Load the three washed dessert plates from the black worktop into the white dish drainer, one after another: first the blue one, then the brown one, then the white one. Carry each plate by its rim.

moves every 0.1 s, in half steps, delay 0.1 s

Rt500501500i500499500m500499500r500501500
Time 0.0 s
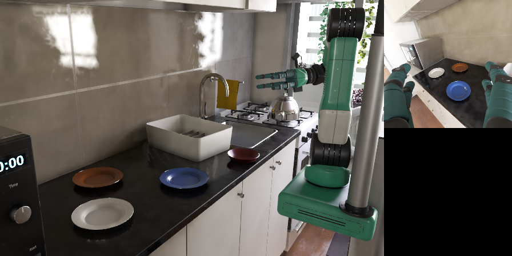C517 R569549564402511481483514598126t518426647i518574647m482574647r482426647e613499516

R495508502497502497500t500512500i500488500m500488500r500512500
R485522504491502491500
R470540508484504486500t500511499i500489499m500489499r500511499
R458556516476506480500t500507499i500490499m500490499r500510499
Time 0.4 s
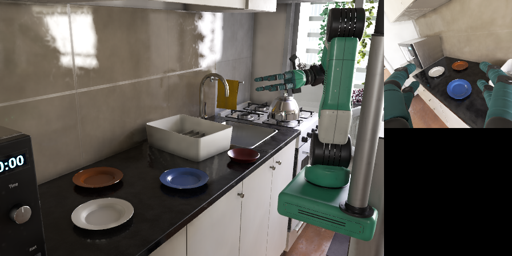C517 R567552565403515482485519597110t518437647i518563647m482563647r482437647e613499516

R451564519473508477500t500506500i500489500m500489500r500511500
R451566521474510475500t500505500i500488500m500488500r500512500
R450566519474510475500t500506500i500488500m500488500r500512500
R449566514472508474500t500507500i500488500m500488500r500512500
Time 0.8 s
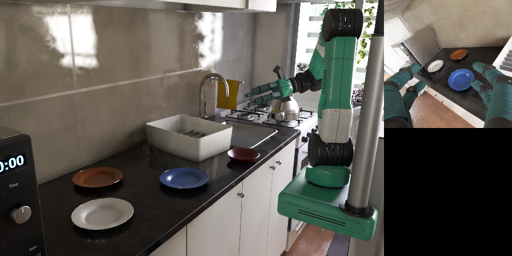C517 R555567569406529483496541591087t518445646i518548647m482548647r482452647e613499523

R448566511472508474500t500508500i500488500m500488500r500512500
R448568511472510474500t500509500i500488500m500488500r500512500
R450566508474510475500t500509500i500488500m500488500r500512500
R450568503474510475500t500509500i500488500m500488500r500512500
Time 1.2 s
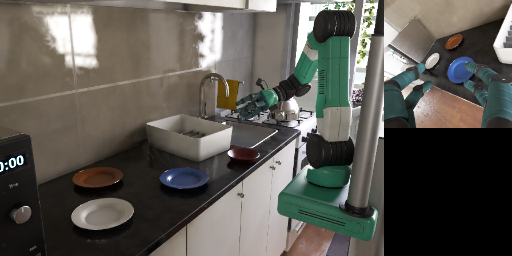C517 R546580571410540482509556582066t518454646i518536647m482536647r482464647e611500530

R452568500473508477500t500511500i500488500m500488500r500512500
R454568499473508477500t500512500i500490500m500490500r500510500
R455570501474510475500t500512500i500495500m500495500r500505500
R455570501474510475500t500512500i500497500m500497500r500503500
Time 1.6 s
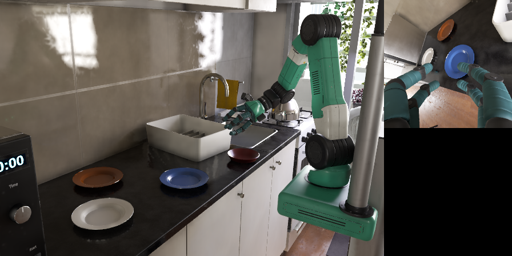C517 R536595571417552478524568569040t518468647i518523647m482523647r482477647e604502540

R454570503474508475500t500503500i500494499m500494499r500506499
R455570506471508476500t500510497i500481494m500481494r500519494
R456572504471508476500t500504499i500495499m500495499r500505499
R460574501474508475500t500512496i500488495m500488495r500512495
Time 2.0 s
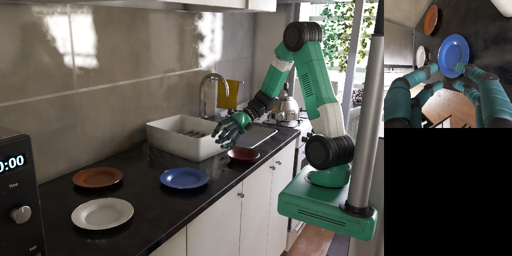C517 R526610572426561471541575552019t518478645i518513644m482513644r482487644e594508552

R463572498476508476500t500499502i500510503m500510503r500490503
R469570497475508478500
R476560495481506484500
R484542497493504492500
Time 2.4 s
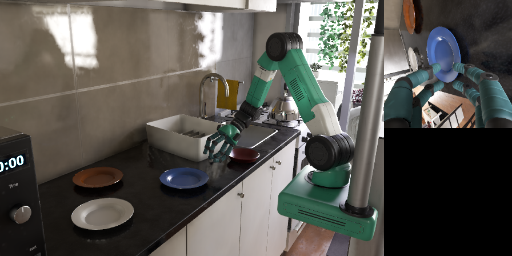C517 R519625571435566462556575536022t518480646i518518646m482518646r482482646e582517562

R493522497
R499508497
hold
hold
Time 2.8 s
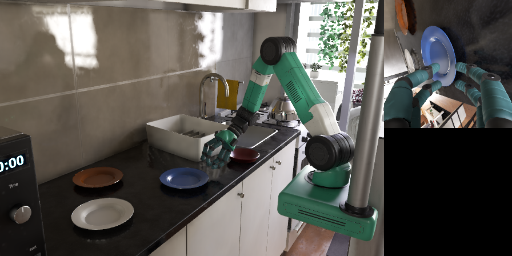C517 R518630571436567462558574534026t518479647i518520646m482520646r482480646e578521566

R500502500
R492512498
R486522496
R484528492
R484530492
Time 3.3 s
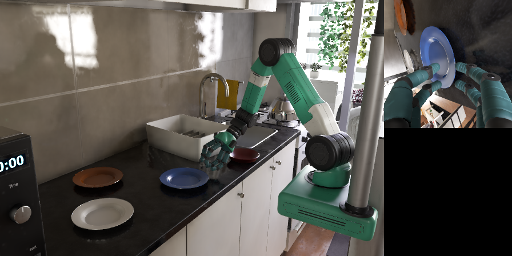C517 R516632570436567462558574534026t518479647i518520646m482520646r482480646e576522567

R481524489
R479516488
R477508487
R480504486
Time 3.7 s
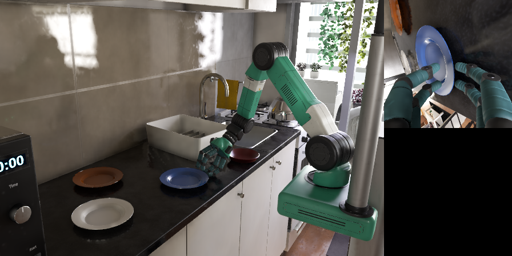C517 R512637568436567462558574534026t518479647i518520646m482520646r482480646e570526568

R483502490
R486500491
R491498496
hold
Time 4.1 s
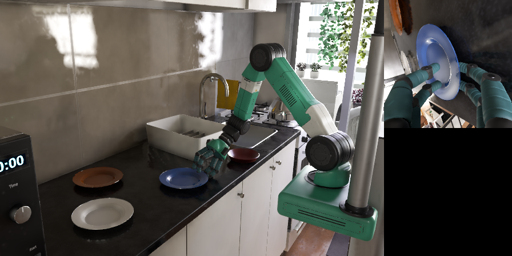C517 R508638566436567462558574534027t518479647i518521647m482521647r482480646e568527567

hold
hold
Rt500506500r500505500
hold
Rt500506500
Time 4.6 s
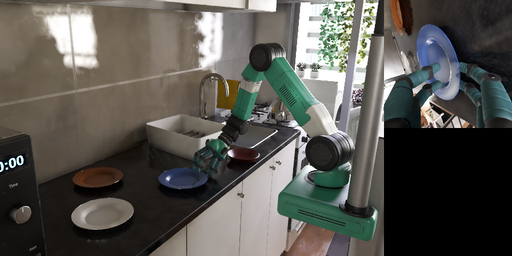C517 R508638566436567462558574534024t518482647i518521647m482522647r482481647e568526566

Rt500506500r500505500
Rt500506500r500505500
Rt500506500
Rt500506500r500505500
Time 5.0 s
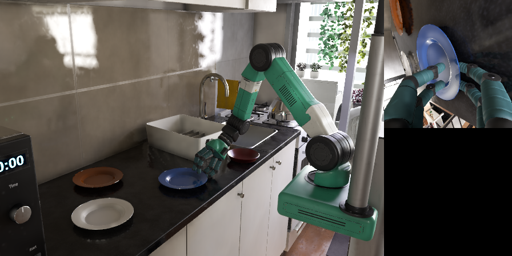C517 R508638566436567462558574534016t518489647i518521647m482522647r482487647e568526566

Rt500506500r500505500
Rr500505500
Rr500505500
Rt500503499i500496499m500496499r500503499
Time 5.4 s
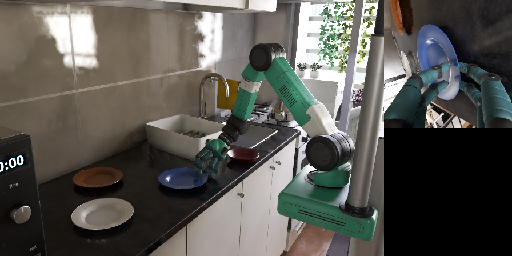C517 R508638566436567462558574534010t518495647i518521647m482522647r482492647e568526566

Rt500510494i500483494m500483494r500514492
Rt500519489i500471487m500471487r500525484
Rt500522485i500465481m500465481r500530478
Ri500468482m500469482r500527481
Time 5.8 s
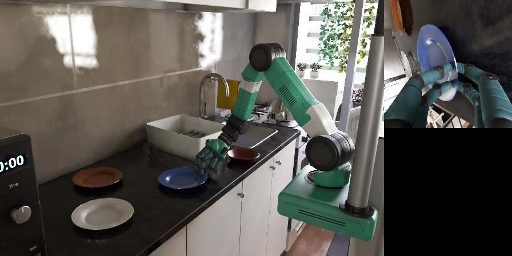C517 R508638566436567462558574534000t518500645i518515645m482515645r482500643e568526566

Rm500469483
R502500501i500469483
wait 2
R500498500
hold
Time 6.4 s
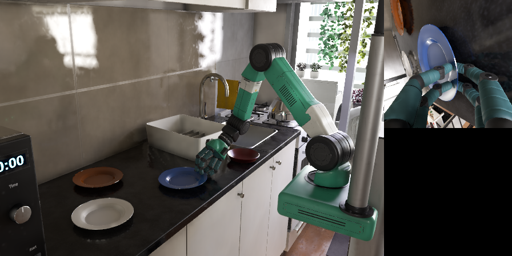C517 R508637566436567462557575534000t518500644i518515645m482515645r482500643e568527566

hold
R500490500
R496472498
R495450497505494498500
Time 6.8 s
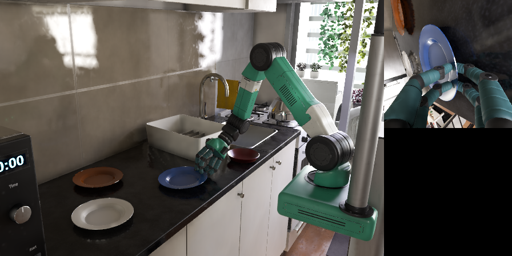C517 R508635566436567462557574534000t518500644i518515645m482514645r482500643e569525565

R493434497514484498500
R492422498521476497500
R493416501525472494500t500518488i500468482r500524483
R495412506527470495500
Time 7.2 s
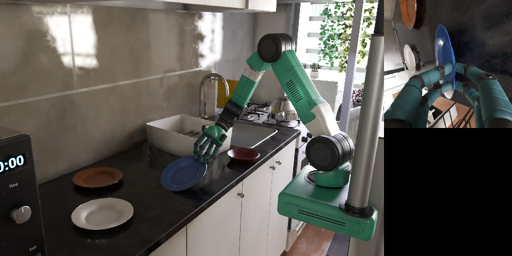C517 R506620565444574463553567552000t518501643i518515645m482514645r482501642e575515554

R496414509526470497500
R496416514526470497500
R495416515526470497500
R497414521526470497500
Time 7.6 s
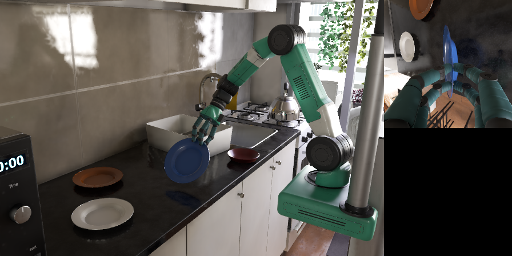C517 R506604567453581466543555572000t518501644i518515645m482514644r482500643e580510547

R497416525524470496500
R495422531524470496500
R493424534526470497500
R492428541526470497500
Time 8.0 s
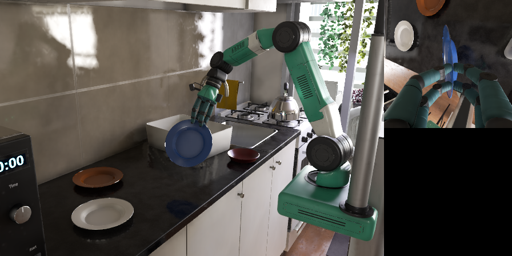C517 R505586574464589474524536590000t518501644i518515645m482514644r482500643e582508542

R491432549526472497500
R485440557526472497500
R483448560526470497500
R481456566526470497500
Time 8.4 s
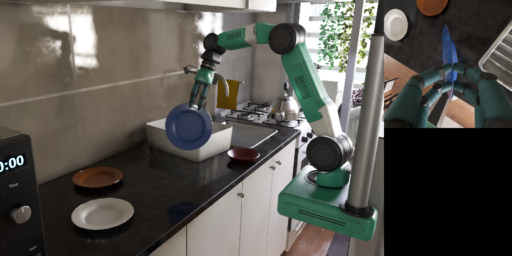C517 R503573586471594485505517598000t518501644i518514645m482514644r482500643e578511546

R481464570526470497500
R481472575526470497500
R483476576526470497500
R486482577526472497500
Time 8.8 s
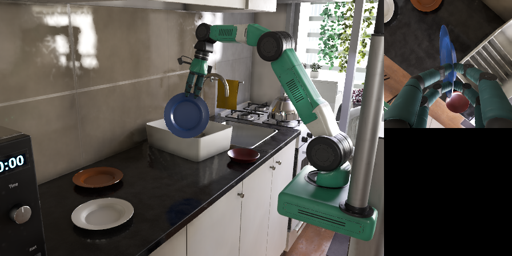C517 R499567600475597495486501599000t518501644i518514645m482514644r482500643e572516552

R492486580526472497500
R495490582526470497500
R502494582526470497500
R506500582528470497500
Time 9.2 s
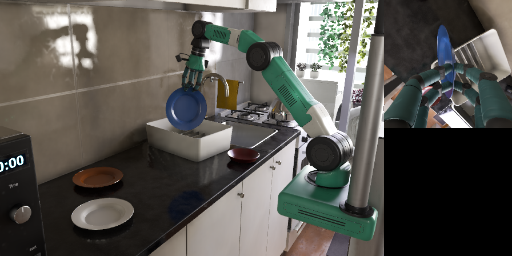C517 R498565617478597509465484592000t518501644i518514645m482514645r482500643e565525561

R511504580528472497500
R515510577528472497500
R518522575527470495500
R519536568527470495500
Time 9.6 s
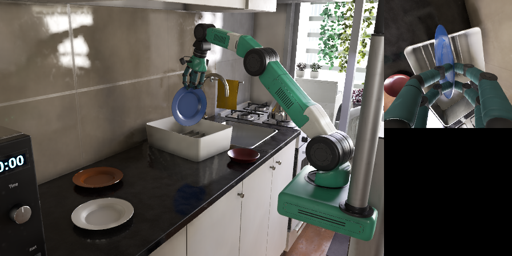C517 R501567636477594524443467576000t518501644i518515645m482514645r482500642e564531568

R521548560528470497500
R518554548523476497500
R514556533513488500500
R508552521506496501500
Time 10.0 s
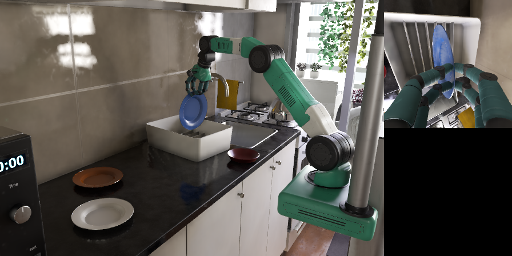C517 R504579647474591534431459560000t518501644i518515645m482514645r482501642e568528568

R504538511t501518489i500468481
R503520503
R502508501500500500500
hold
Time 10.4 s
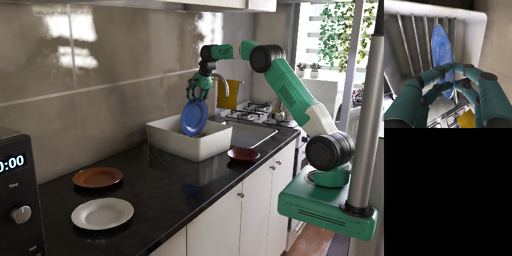C517 R505584649474590534431458559000t519501644i518515645m482514645r482501642e569528569

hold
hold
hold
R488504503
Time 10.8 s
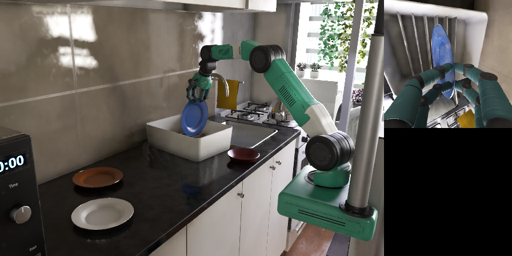C517 R505585649474590534431458559000t519501644i518515645m482514645r482501642e569528569

R477514507
R479532508500498500500
R486542507
R489542510
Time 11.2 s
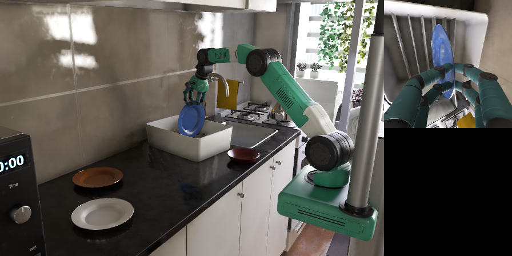C517 R501591650474591534430458559000t519501644i518515645m482514645r482501642e566532571

R484536515
R480530519
R481522518
R483516514502500501500
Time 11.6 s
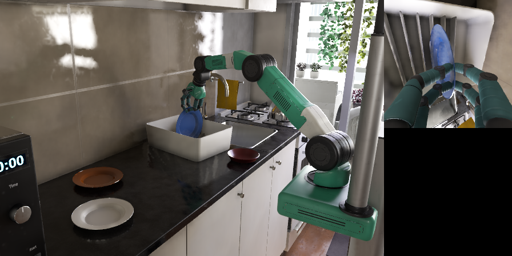C517 R498597654474590534430458558000t519501644i518515645m482514645r482501642e563537574

R485516513t500517489i500467479m500469482r500523484
R487516514
R491516511
R492514507
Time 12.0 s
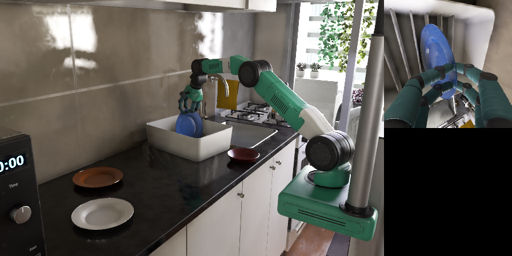C517 R495600656474590534430458558000t518502643i518515645m482515645r482501642e560543577

R494512504t500516490m500467480r500523485
R497506503
hold
hold
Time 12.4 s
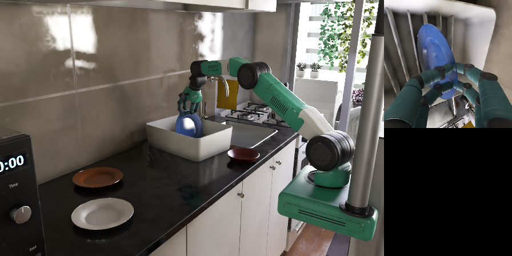C517 R494602657474590534430458558000t518502643i518515645m482516646r482501642e559545578

R499504502500500500500t500508496i500481491m500481492r500512494
Rt500500501i500499500m500499500r500501500
Rt500498500i500502500m500502500r500498500
Rt500496500i500504500m500504500r500496500
Rt500483501i500510500m500510500r500484502
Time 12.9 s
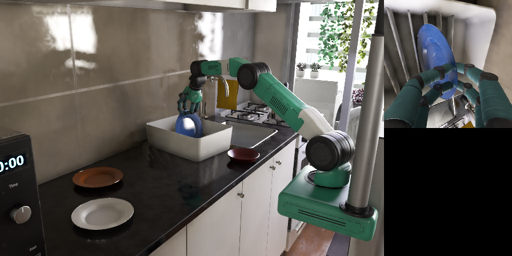C517 R494602657474590534430458558001t518501644i518517646m482518647r482501642e559545578

Rt500478502i500512500m500511500r500478504
R500502500t500481502i500506500m500505500r500482504
Rt500492502i500499501m500498500r500490503
Ri500494500m500494500
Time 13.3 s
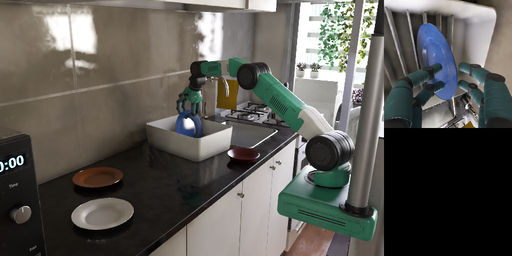C517 R494602657474590534430458558031t518480645i518527646m482527646r482483645e559545578

Rt500501501
R497500501i500496500
hold
R497498503
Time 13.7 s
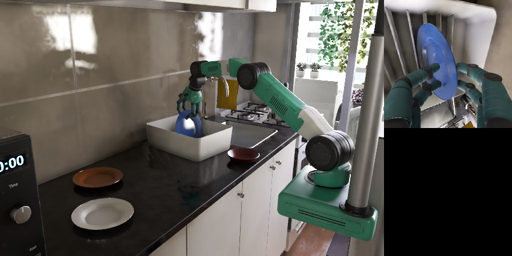C517 R494602657474590534430458558027t518479647i518521646m482521646r482479647e559546578

R498496504
R497484501
R495466497
R487452485497502503500
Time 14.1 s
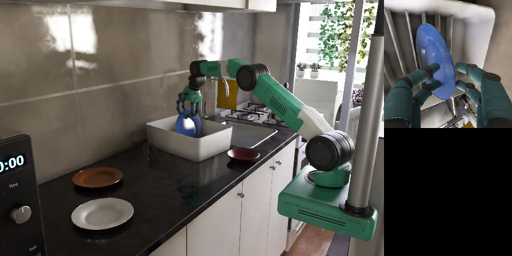C517 R493601657474590534430458558026t518479647i518521647m482521646r482479647e559546579

R480450471492506507500
R476456460487510514500
R475466453480514519500
R474476451477518522500
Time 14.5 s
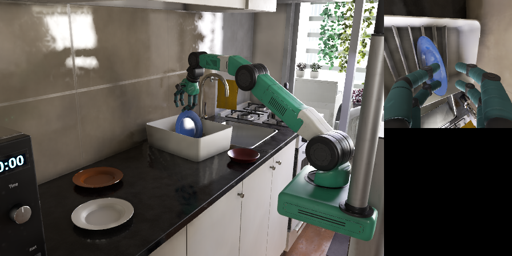C517 R489590651469590529437457565026t518479647i518521647m482521646r482479647e558544576

R472484450474518523500
R473488448474518523500
R474492446473520521500
R474498446474520519500
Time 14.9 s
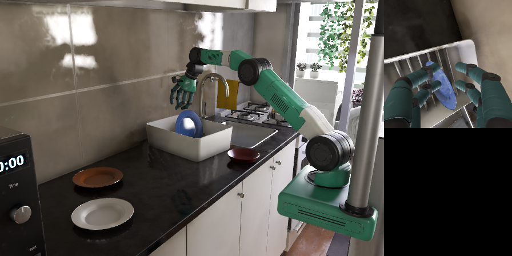C517 R483587640458589518453462580026t518479647i518521647m482521646r482479647e560538572

R472500445474520519500
R474502446473520516500
R472504445471522515500
R472506445472522513500
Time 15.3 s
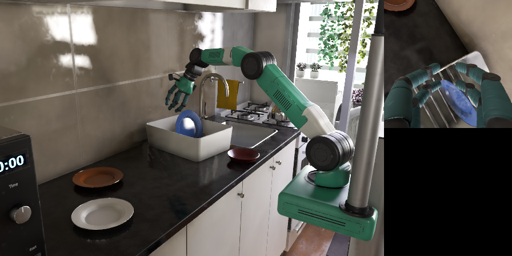C517 R478587629450586509469472591026t518479647i518521647m482521646r482479647e561534569

R474510446472522513500
R474510446472522513500
R474512446471522511500
R472514445472524509500
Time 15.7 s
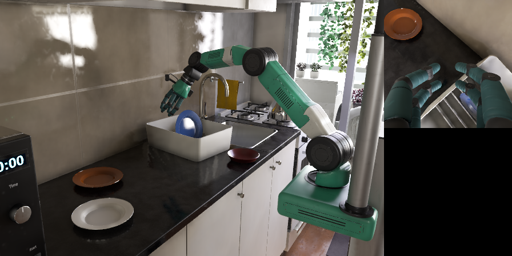C517 R471589616441581500489492599026t518479647i518521647m482521646r482479647e562529564

R473514448472524509500
R474516446470522508500
R473518448470524508500
R471518447471524506500
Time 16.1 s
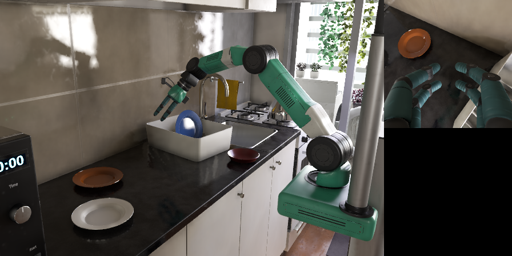C517 R466591606437577494503510599026t518479647i518521647m482521646r482479647e561528561

R474518446472524504500
R475520449472524504500
R475522449472524504500
R473524448471524502500
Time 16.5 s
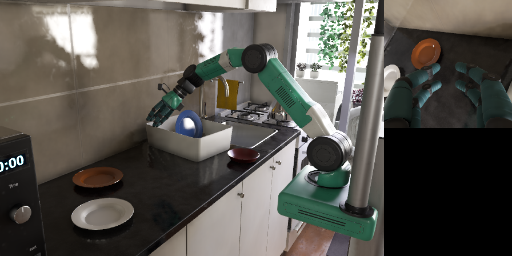C517 R459596594432572490522534591026t518479647i518521647m482521646r482479647e559526556

R474524446471526502500
R473524448471526502500
R475524449471526500500
R474528451471524500500
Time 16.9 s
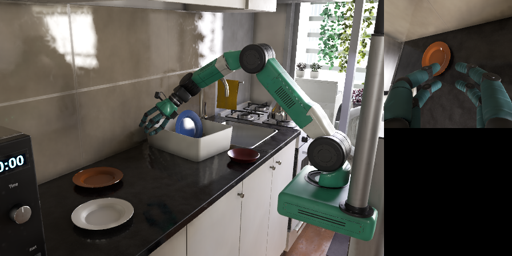C517 R454601582429569488537553576026t518479647i518521647m482521646r482479647e556527552

R474530451472526498500
R473532454472526498500
R474534455472526498500
R475540460472526498500
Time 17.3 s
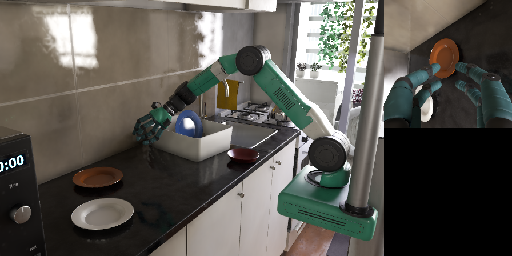C517 R449606573427567487549564559026t518479647i518521647m482521646r482479647e552528549

R473544463473526496500
R473548468473526496500
R475550473474526495500
R477552478476526495500
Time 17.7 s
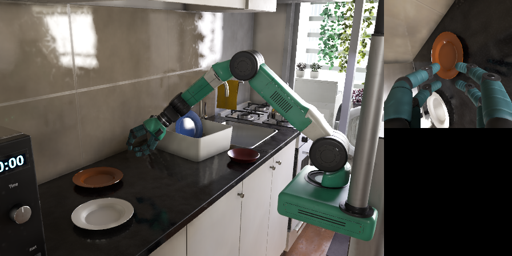C517 R443617565426566488561573531026t518479647i518521647m482521646r482479647e545534546

R477556483476526495500
R481552489482520496500
R485540493
R492522498497502501500
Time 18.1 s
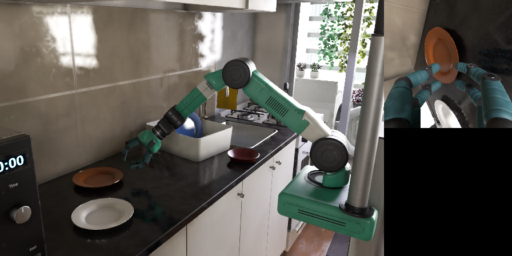C517 R439627562427567489566574511026t518479647i518521647m482521646r482479647e540539545

hold
R499502502
hold
hold
R494510499
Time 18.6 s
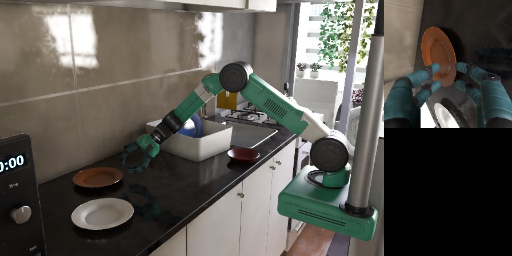C517 R437630562426567489566574509026t518479647i518521647m482521646r482479647e539541546

R490522498
R486528498
R486526498
R484524497
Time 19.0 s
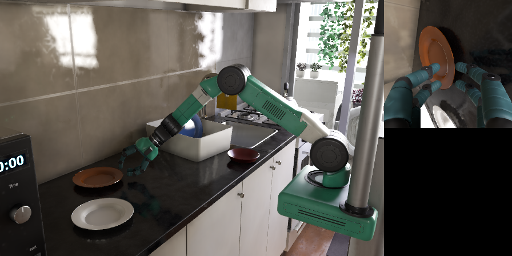C517 R436633561427567489566574509026t518479647i518521647m482521646r482479647e537544546

R484522497
R479514497
R479506497
R479502497
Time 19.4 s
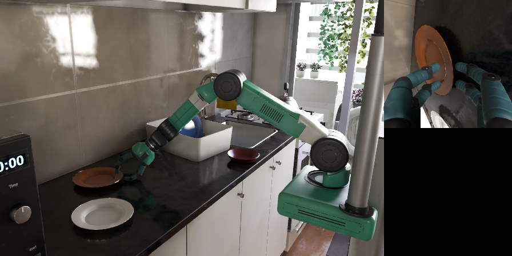C517 R432638561427567489566574509026t518479647i518521647m482521646r482479647e533549546

R481500498
R483500499
R486500498
hold
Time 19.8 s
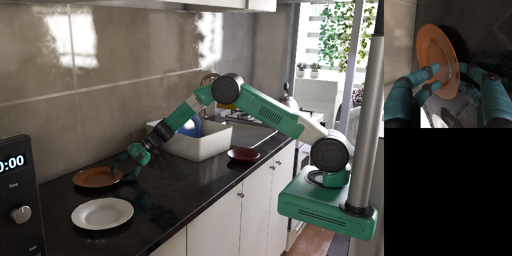C517 R428638560426567489566574509026t518479647i518521647m482521646r482479647e532552546

hold
hold
Rt500505500r500505500
hold
Rt500505500r500505500
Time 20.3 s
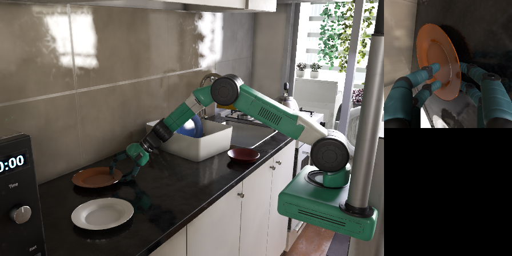C517 R427638560426567489566574509026t518480647i518521647m482522647r482480647e531552545

Rt500505500r500505500
Rt500505500r500505500
Rt500505500r500505500
Rt500505500r500505500
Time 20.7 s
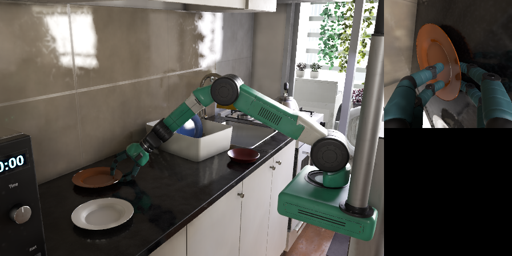C517 R427638560426567489566574509019t518487647i518521647m482522647r482486647e531552545

Rt500505500r500505500
Rt500505500r500506500
Rt500505500r500506500
Rt500503498i500494498m500494498r500505497
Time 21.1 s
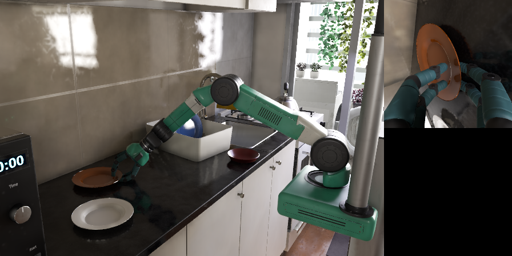C517 R427638560426567489566574509012t518494647i518521647m482522647r482493647e531552545

Rt500509494i500482493m500482493r500515491
Rt500517489i500470486m500470486r500525483
R498498499t500520487i500467482m500467482r500528479
Rm500469483
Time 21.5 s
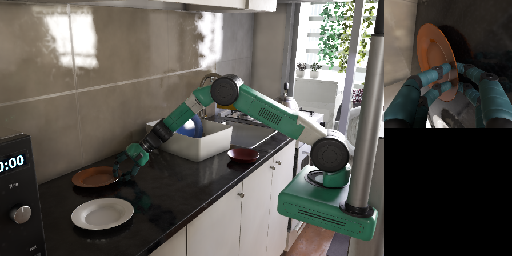C517 R427638560426567489566574509000t518499643i518514644m482515644r482499643e531552545

R500500500i500470484m500470484
Rr500527481
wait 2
R500500500501500498500
hold
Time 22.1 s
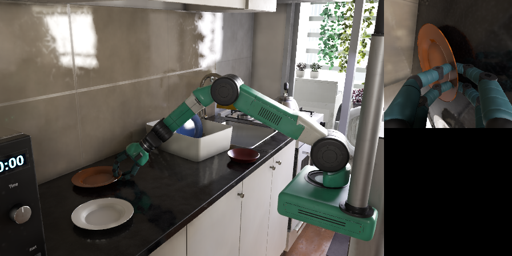C517 R427637560426566489566575509000t518499643i518513644m482514644r482499643e531552545

hold
R501496498
R498480499
R496460498501498498500
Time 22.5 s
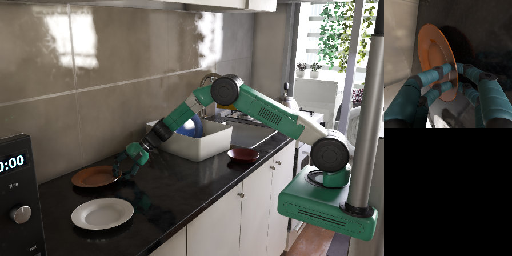C517 R427637560426567489566575509000t518499643i518513644m482514644r482499643e531552545

R496440500508490497500
R497426503516480494500
R501412507521472492500
R507410510521470492500i500473485m500473486r500528480
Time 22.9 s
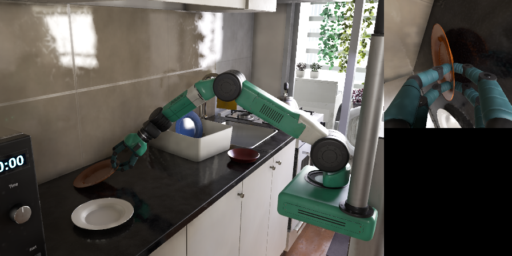C517 R426626560428569488567572518000t518498644i518512644m482512644r482499643e534548544

R513408515522470490500
R517410516524468491500
R522410519523468493500i500475487m500475487r500530478
R528416520523468493500
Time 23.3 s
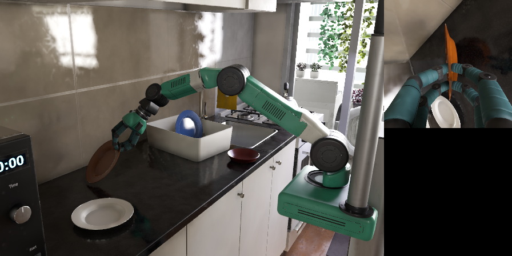C517 R429605563438577485563561547000t518497644i518511643m482512643r482498644e538542545

R536420523523468493500
R540422527523468493500
R546426530523468493500t500521486
R549432532524468491500
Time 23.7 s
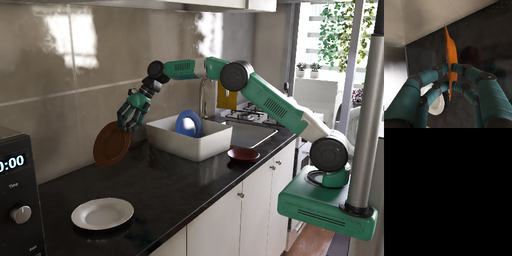C517 R436591568445582484555550567000t518498644i518511643m482512643r482498644e540540547

R555438534524468491500
R558444536521468492500
R564450538521466492500
R565456541522468490500
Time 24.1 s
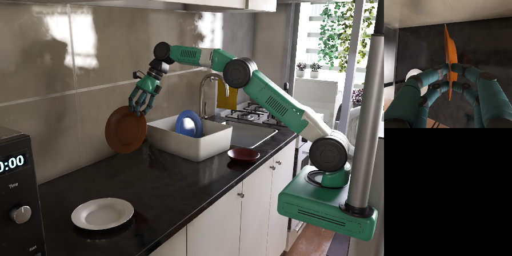C517 R449576576454588487537532587000t518498644i518511643m482512643r482498644e544537551

R566462544524468491500m500476488r500530477
R569468547524468491500
R570472548523468493500
R569476552523468493500
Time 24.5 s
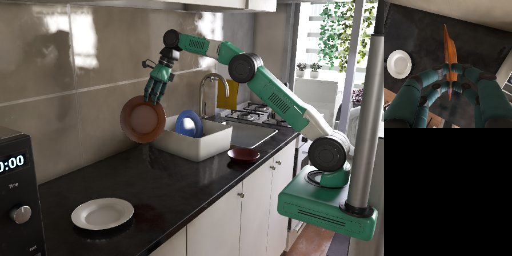C517 R463569586463592493516514598000t518498644i518511643m482512643r482498644e550532553

R569480552522468490500
R568486553522468490500
R566488557524470491500
R565490559524470491500
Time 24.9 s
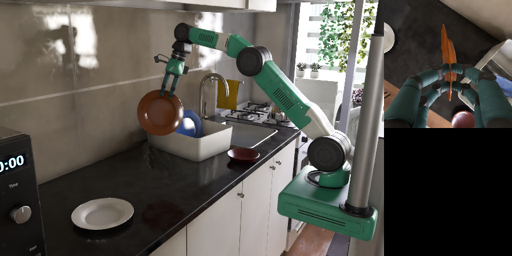C517 R478566597469595500493497600000t518498644i518511643m482512643r482498644e558527555

R564490562524468491500t501521485i500476488r500531476
R560494565524468491500
R558496566523468493500
R555500567524468491500
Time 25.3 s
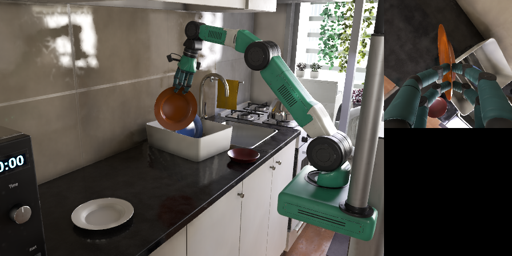C517 R491565611474596511470481594000t519498644i518512644m482512643r482499644e564523557

R551504570524468491500
R549510571524468491500
R547518570524470491500
R545526569524470491500
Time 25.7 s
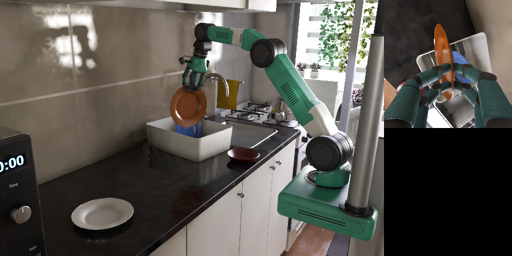C517 R502566626476595521448469580000t519499644i518512644m482513644r482499643e569522560

R541538565523470493500
R532548559520472494500
R524554544513482495500
R514554531
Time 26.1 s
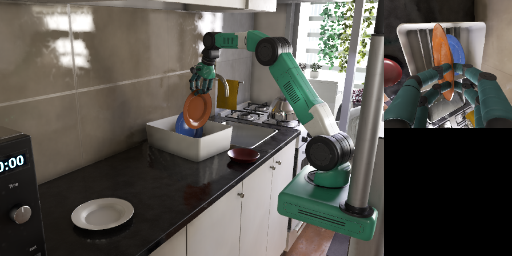C517 R509574638475592529433462563000t519499643i518512644m482513644r482499643e573521562

R507546519
R505530509
R504514502
hold
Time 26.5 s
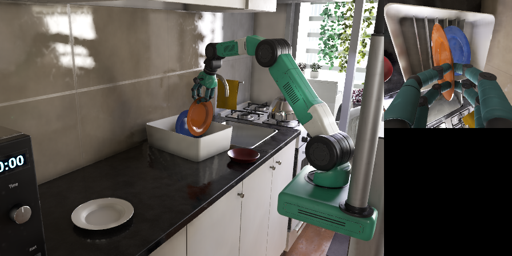C517 R511584643476592530430462561000t519499643i518512644m482513644r482499643e573523565

R500498500
hold
R497500501
R492506507
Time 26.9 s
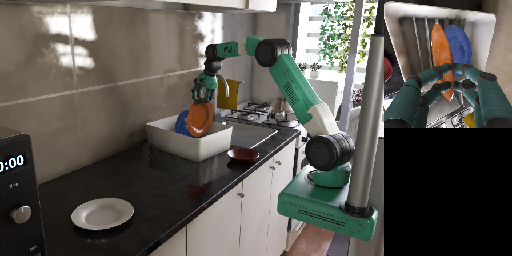C517 R511584643476592531430462561000t519499643i518512644m482513644r482499643e573523565

R484514515
R485530513502502501500
R490542507
R490542507
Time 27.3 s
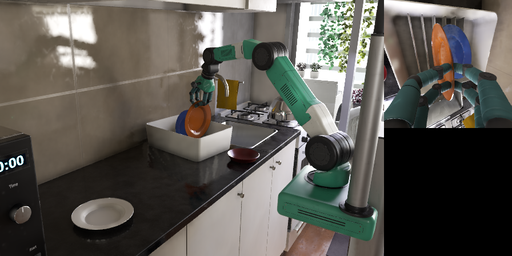C517 R508590646476592531431461561000t519499643i518512644m482513644r482499643e571526567

R488538512
R484532517500502500500
R484522515
R485518513
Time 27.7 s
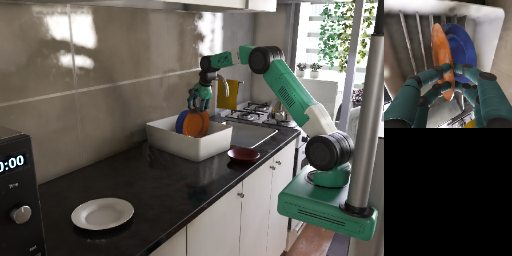C517 R505598648476592531432461562000t519499643i518513644m482513644r482499643e567531571

R486516511
R489516510t500519487i500473486m500474486
R492514507
R496514505
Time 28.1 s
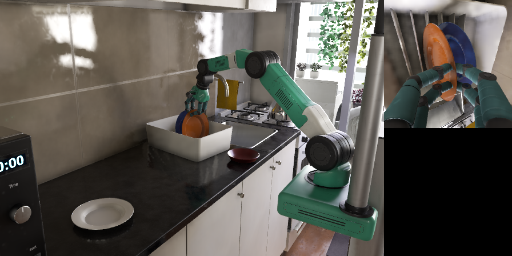C517 R503601650476592531432461562000t519499643i518513645m482514644r482500643e566534573

R496510505
R497506503i500472485m500472485r500529478
hold
hold
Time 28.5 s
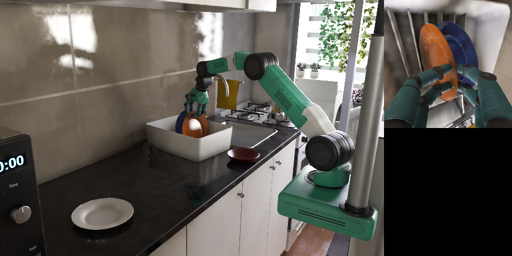C517 R502603651476592531431462562000t518499643i518513645m482514645r482500643e565535574

R500500500t500514491i500478489m500477489r500523484
Rt500505497i500492497m500492497r500508495
Rt500499500i500501500m500501500r500499500
Rt500497500i500503500m500503500r500497500
R500500500t500495500i500504500m500505500r500495500
Rt500484502i500510501m500511501r500483502
Rt500484503i500511501r500483503
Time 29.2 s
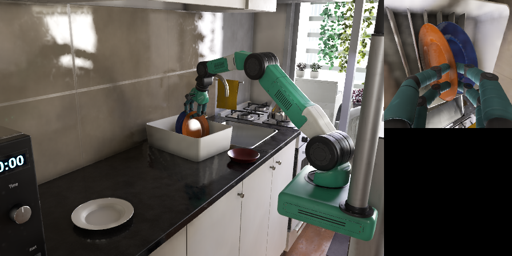C517 R502603651476592531432461562005t518496643i518516645m482518645r482497643e565535574

Ri500506501m500505501
Ri500499501m500498501r500493502
Ri500496500m500495500
R499500502i500496500
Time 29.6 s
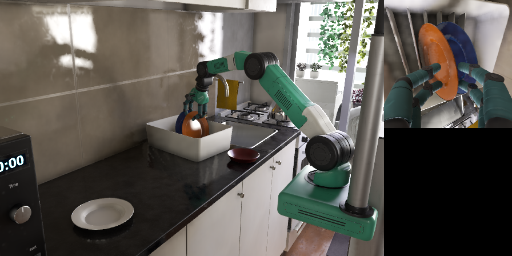C517 R502603651476592532432461562029t518480646i518525646m482525646r482481646e565535574

R497500501t500499500i500498500
R497500503
R497496503
R497492501
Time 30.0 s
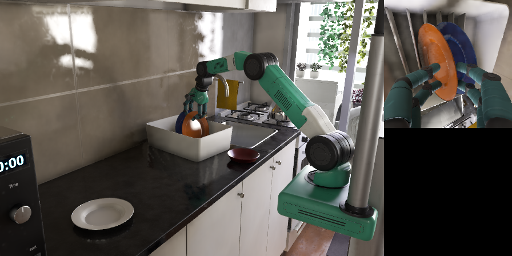C517 R502603651476592531432461562026t518479646i518521646m482521646r482480647e564536574

R495476496
R491458487
R483446466496504500500
R473448444491508500500
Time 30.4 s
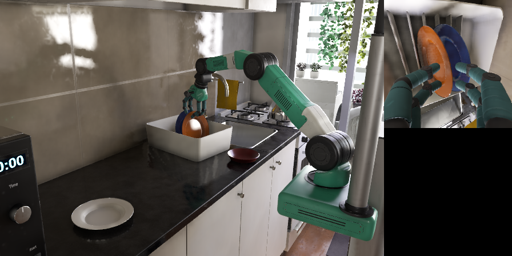C517 R501598651476592532432461562026t518479646i518521647m482521646r482480647e564535573

R465456422483516499500
R461468407477522498500
R458480401472524498500
R458488399470526497500
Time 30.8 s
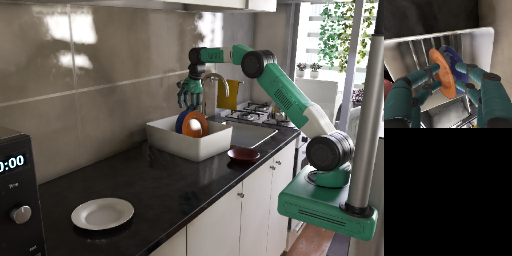C517 R493588632480596522440470575026t518479646i518521647m482521646r482480647e559533566

R458496399470526497500
R458500399470526497500
R461504398470526497500
R461508398470526497500
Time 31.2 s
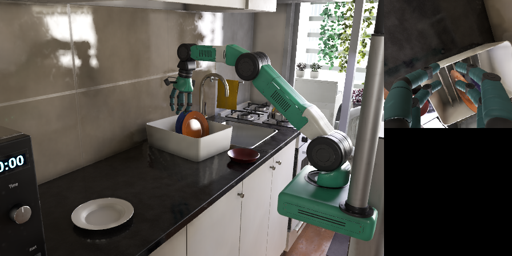C517 R485587613484598507454486587026t518479646i518521647m482521646r482480647e554534562

R459512397470526497500
R460514400470524497500
R462518401471524500500
R462520401471526500500
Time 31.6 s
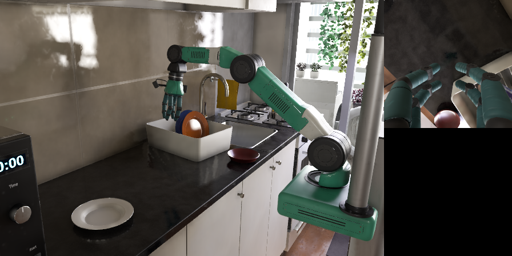C517 R476590589485598487473509596026t518479646i518521647m482521646r482480647e548535555

R460522400470526497500
R460526400470526497500
R460528400470526497500
R462526401471526500500
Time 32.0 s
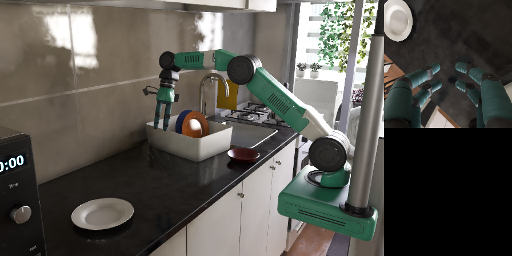C517 R469594570483595472490527596026t518479646i518521647m482521646r482480647e546535551

R463530404471526500500
R462534405472526498500
R462536405472526498500
R464540406471526500500
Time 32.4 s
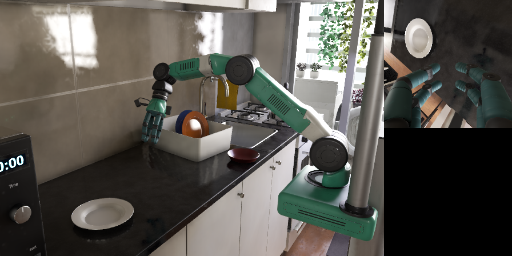C517 R461600548478587457508546589026t518479646i518521647m482521646r482480647e543535545

R466548407470526499500
R466556412470526497500
R467566419472526498500
R469572428474524499500
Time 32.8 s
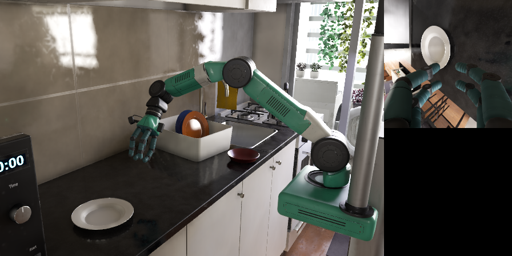C517 R453610528470577444524563574026t518479646i518521647m482521646r482480647e540537540

R475574444478522501500
R480570462482516501500
R488554474489510499500
R493536486
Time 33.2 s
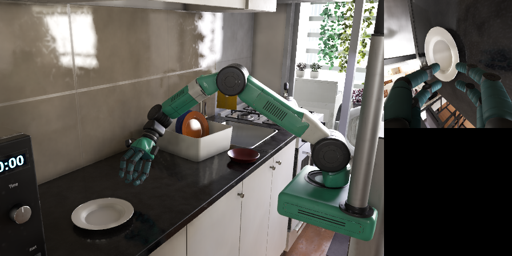C517 R447625516461568438535573558026t518479646i518521647m482521646r482480647e534543537

R496516494
hold
hold
hold
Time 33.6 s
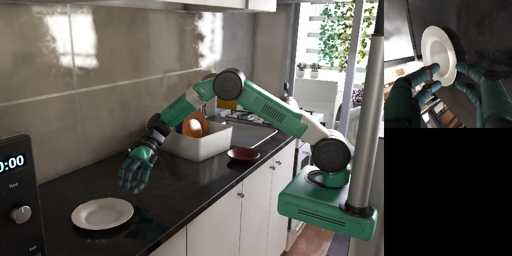C517 R446629514460567437536574556026t518479646i518521647m482521646r482480647e532546537

R497512497
R493526492
R489534486
R487532485
R489524482
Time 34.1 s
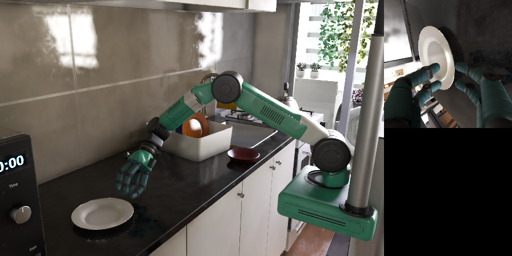C517 R444635512460567437537574556026t518479646i518521647m482521646r482480647e529550536

R489516482
R488508479
R487504481
R489500482
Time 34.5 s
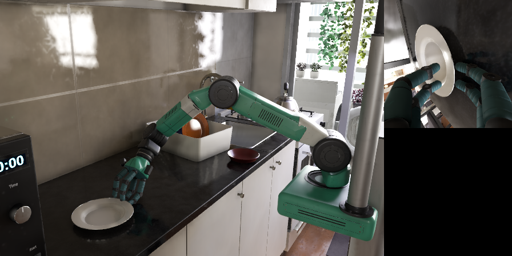C517 R442638509460567437536574556026t518479646i518521647m482521646r482480647e528553534

R491500485
R495500491
R497500497m500499500
hold
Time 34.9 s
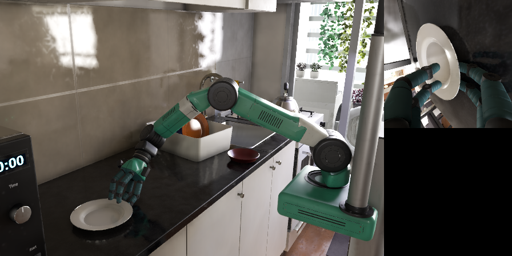C517 R440638505460567437536574556027t518479646i518521647m482522646r482480647e527554532

hold
Rt500504500m500499500r500505500
Rm500499500
Rt500504500m500500499r500505500
Rt500504500m500500499r500505500
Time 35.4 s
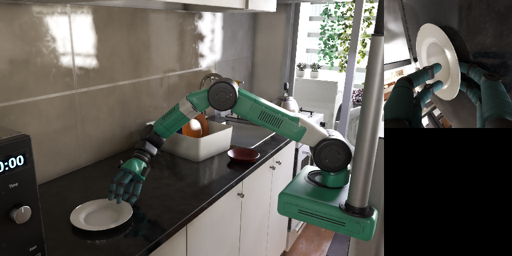C517 R440638505460567437536574556023t518482646i518521647m482522647r482483647e527554532

Rt500504500m500500499r500505500
Rt500504500m500501500r500505500
Rt500504501r500505500
Rt500504501r500505500
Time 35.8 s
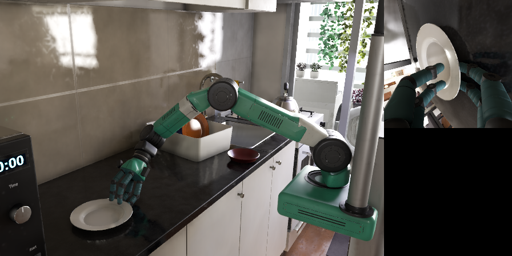C517 R440638505460567437536574556019t518487646i518522647m482522646r482489647e527554532

Rt500504500r500505500
Rt500506500r500505500
Rt500506500r500504500
Rt500506497i500490497m500491498r500509496
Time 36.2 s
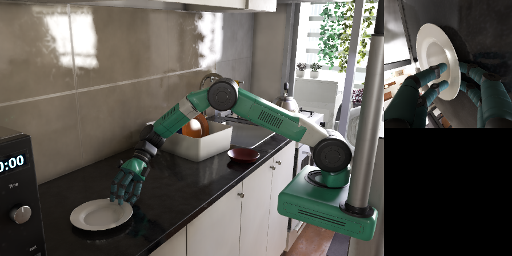C517 R440638505460567437536574556013t518493647i518522647m482523646r482494647e527554532

Rt500513492i500477491m500478492r500520488
Rt500519487i500465483m500467484r500529479
Rt500518487i500468482m500469483r500528478
Rt500517489
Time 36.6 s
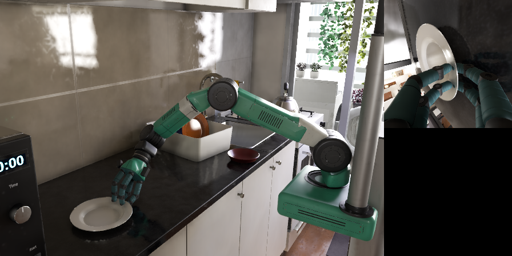C517 R440638505460567437536574556000t518500643i518514645m482516644r482500644e527554532

Ri500470483r500528479
R501500503t500516490
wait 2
R500498500
hold
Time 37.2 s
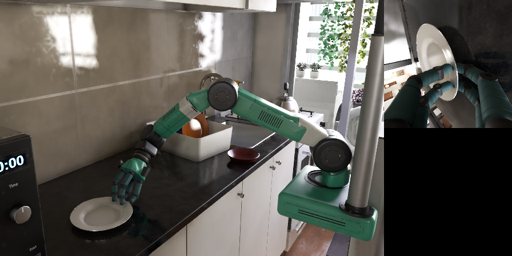C517 R440638505460567437536575556000t518500643i518514645m482516644r482500644e527554533

hold
hold
R500496500
R498480499
R497460497502498501500
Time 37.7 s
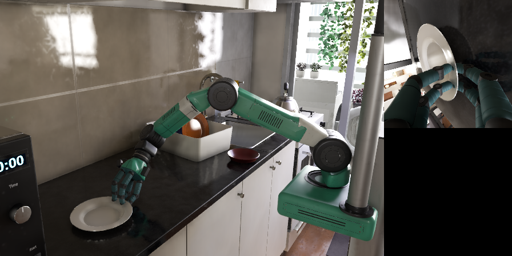C517 R440637505460567437536575556000t518500643i518514645m482516644r482500644e527554532

R499436497506494501500
R500418500513490501500
R502400505519484502500i500472484m500473485r500528479
R507390514523478502500
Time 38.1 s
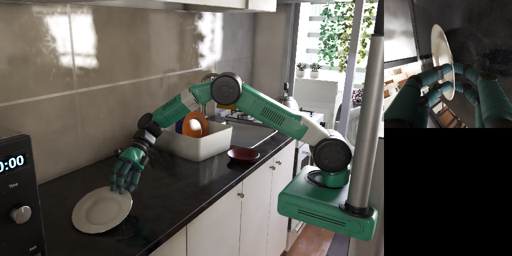C517 R440625505462569438534572560000t518499644i518513644m482514643r482500644e530548531

R514386526523478502500i500473485m500474487
R521392536523478502500t501518488i500474487m500475488r500529478
R527396547523478502500
R531404556523476502500
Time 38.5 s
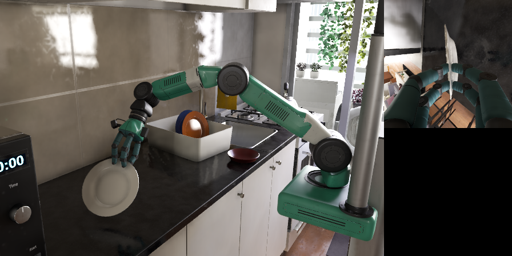C517 R444600511471580447520559578000t518498644i518512643m482513642r482500644e536539531

R537412568523476502500
R541422574523478502500
R545432580523478502500t500519487m500476489r500530477
R547440585523476502500
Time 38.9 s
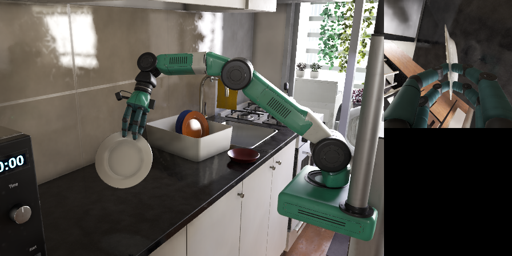C517 R452583526477588458506544589000t518498644i518512643m482513642r482500644e539536535

R549448589523476502500
R552456592523478502500
R554464593523478502500
R555468596524476500500
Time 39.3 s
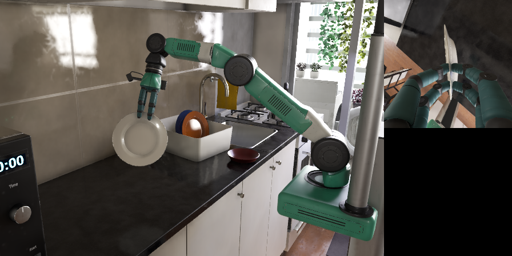C517 R461574543481593469493530595000t518498644i518512643m482513643r482500644e542534539

R555474596524476500500
R555476596523476502500
R557480597523478502500i500475488r500530476
R559484597523478502500
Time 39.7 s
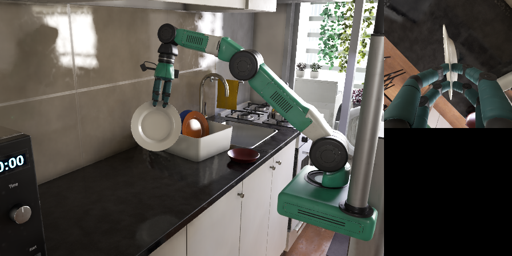C517 R472568564484597483476513596000t518498644i518512643m482513643r482500644e548530545

R559488597526478501500
R559488596526478501500
R560490594525478503500
R561492597523478502500
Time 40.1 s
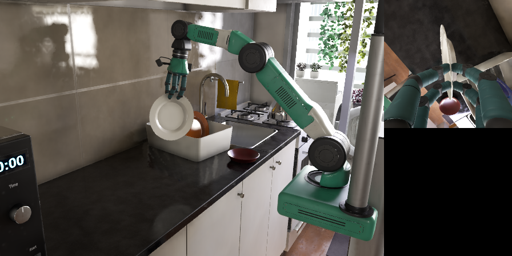C517 R484566584485599498461496592000t518498644i518512643m482514643r482500644e556524549

R562494595523478502500
R563498593526478501500
R566502592526478501500
R566506592525478503500
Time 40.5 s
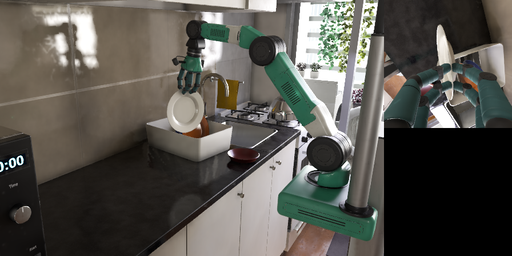C517 R497565605483598512446480582000t518498644i518512644m482514643r482500644e566519552

R565516589525478503500
R563526584523478502500
R554540573522482501500
R542552561517486501500
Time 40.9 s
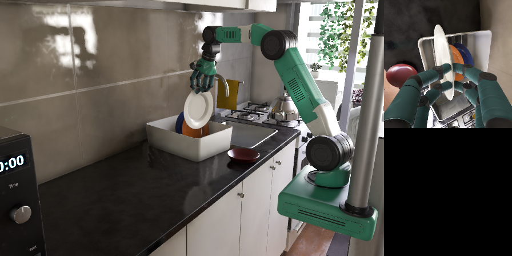C517 R512569627477594527433465566000t518499644i518513644m482514643r482500643e578514554

R529558542
R520556529
R510544516502500501500
R505530509
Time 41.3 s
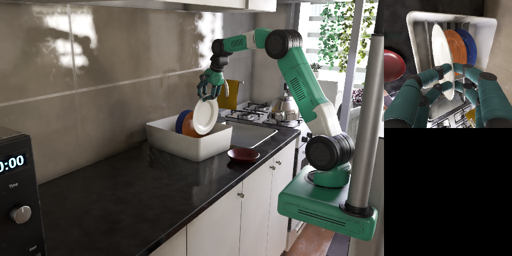C517 R518580635476592531430461561000t518499643i518513644m482514643r482500643e580515557

R502512501
R500502500
hold
hold
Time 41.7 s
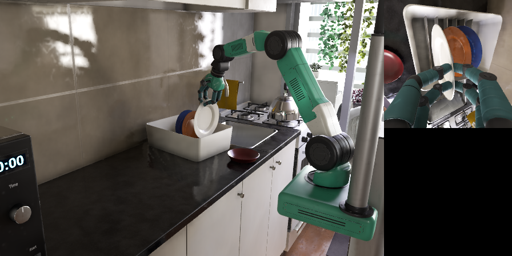C517 R518584636475592531431461560000t518499643i518513644m482514643r482501643e580515558

R491508505
R484518510500502500500
R484534510500504500500t501519487i500474486r500530476
R490542507500506500500
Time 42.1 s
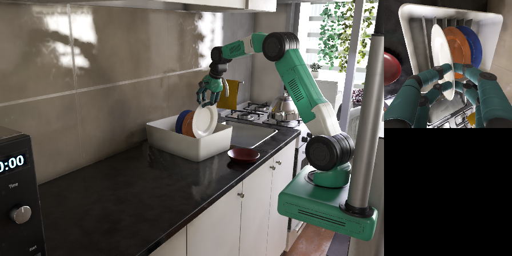C517 R516587638476592531431461561000t518499643i518513644m482514643r482501643e578517559

R491542509
R487536514
R482530516502502501500
R482522516
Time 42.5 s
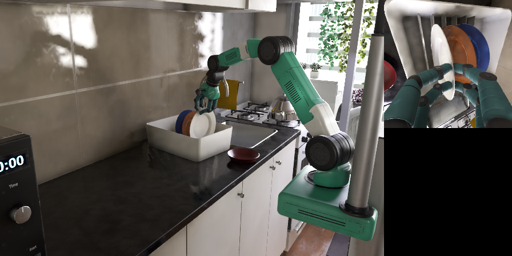C517 R513596640477592532433461563000t519499643i518513644m482514644r482501643e575520562

R485516513
R488516512
R489514510
R490512508
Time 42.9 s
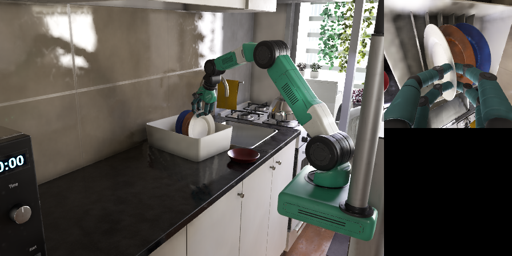C517 R510600643477592532433461563000t519499643i518513644m482516644r482501643e571525566

R493512506t500518488i500472485m500472486r500529477
R496510505
R497506503
hold
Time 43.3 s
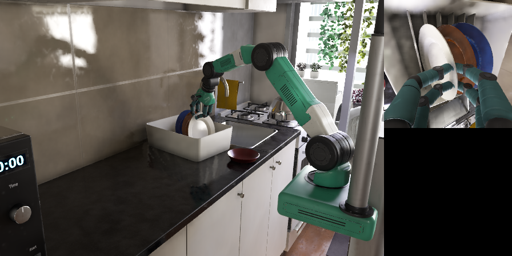C517 R509602644477592532433461563000t518500643i518514645m482516645r482501643e570526567

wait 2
R500500500t500509495i500485494m500484494r500516490
Rt500499500i500499500m500499500r500501500
Rt500498500i500502500m500502500r500498500
Rt500496500i500504500m500504500r500496500
Rt500486501i500511500m500511500r500482501
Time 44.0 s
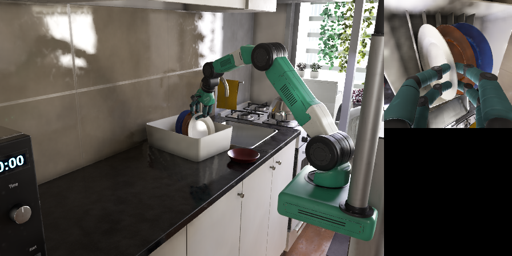C517 R509602644477592532433461563003t518497643i518516645m482518646r482499644e570526567

Rt500472502i500526500m500525500r500466502
Rt500469503i500524501m500523501r500467503
Ri500514501m500514501
Ri500503501m500501501
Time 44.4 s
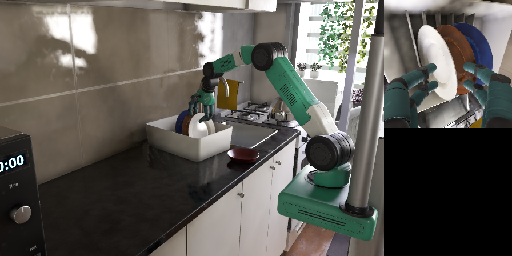C517 R509602644477592533433460563053t518468646i518537646m482540646r482469646e570526567

Rm500497500r500496500
Rr500498500
hold
R497500501i500501500
R497500503
R497500503i500502500
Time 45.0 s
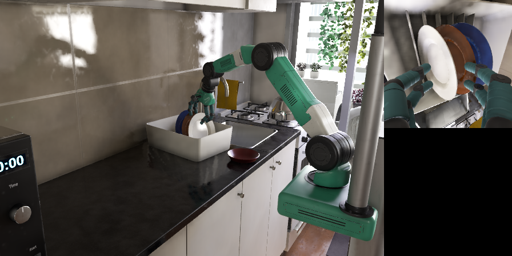C517 R509602644476592533433460563058t518463646i518537647m482538646r482463646e570526567

R497498503
R497488503i500504500
R497472503i500505500
R499454502
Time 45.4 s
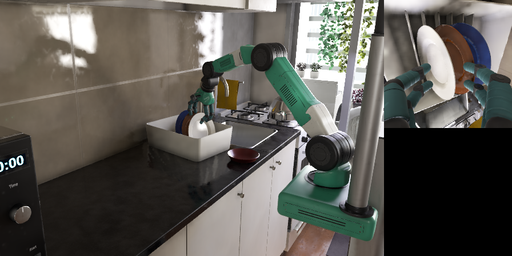C517 R508601644477592533433461563057t518463646i518535646m482538646r482463646e570526567

R503442497i500502500
R514430489i500499500
R523420480
R534418469
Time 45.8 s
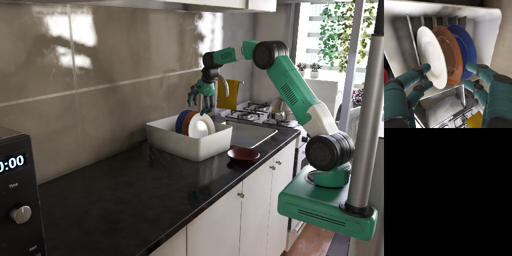C517 R509590644477592533433460563061t518463646i518539646m482538646r482463646e572524565

R545426459498502499500
R547444456
R539462463
R526478477
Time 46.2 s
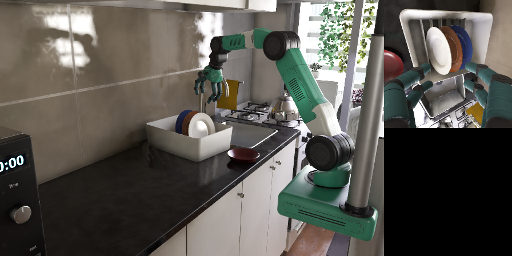C517 R518575636477592533434461564060t518463646i518538647m482538646r482463646e579515557

R513492491
hold
hold
hold
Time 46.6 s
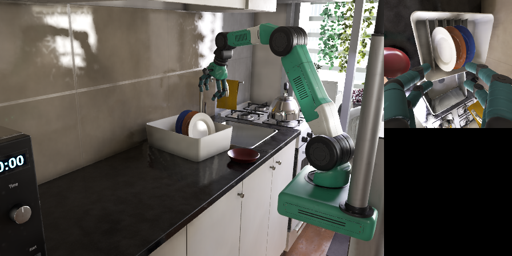C517 R521572633477592532434461564060t518463646i518538647m482538646r482463646e583512553

hold
hold
hold
hold
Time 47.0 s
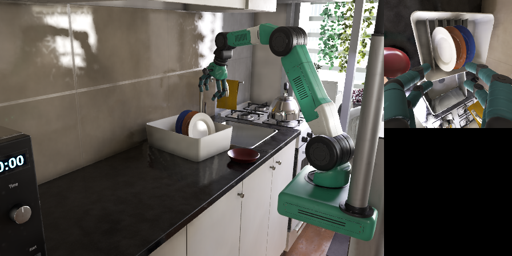C517 R521572633477592532434461564060t518463646i518538647m482538646r482463646e582512553

hold
hold
hold
hold
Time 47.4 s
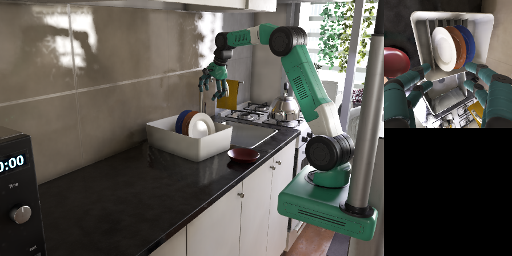C517 R521572633477592532434461564060t518463646i518538647m482538646r482463646e582512553

done
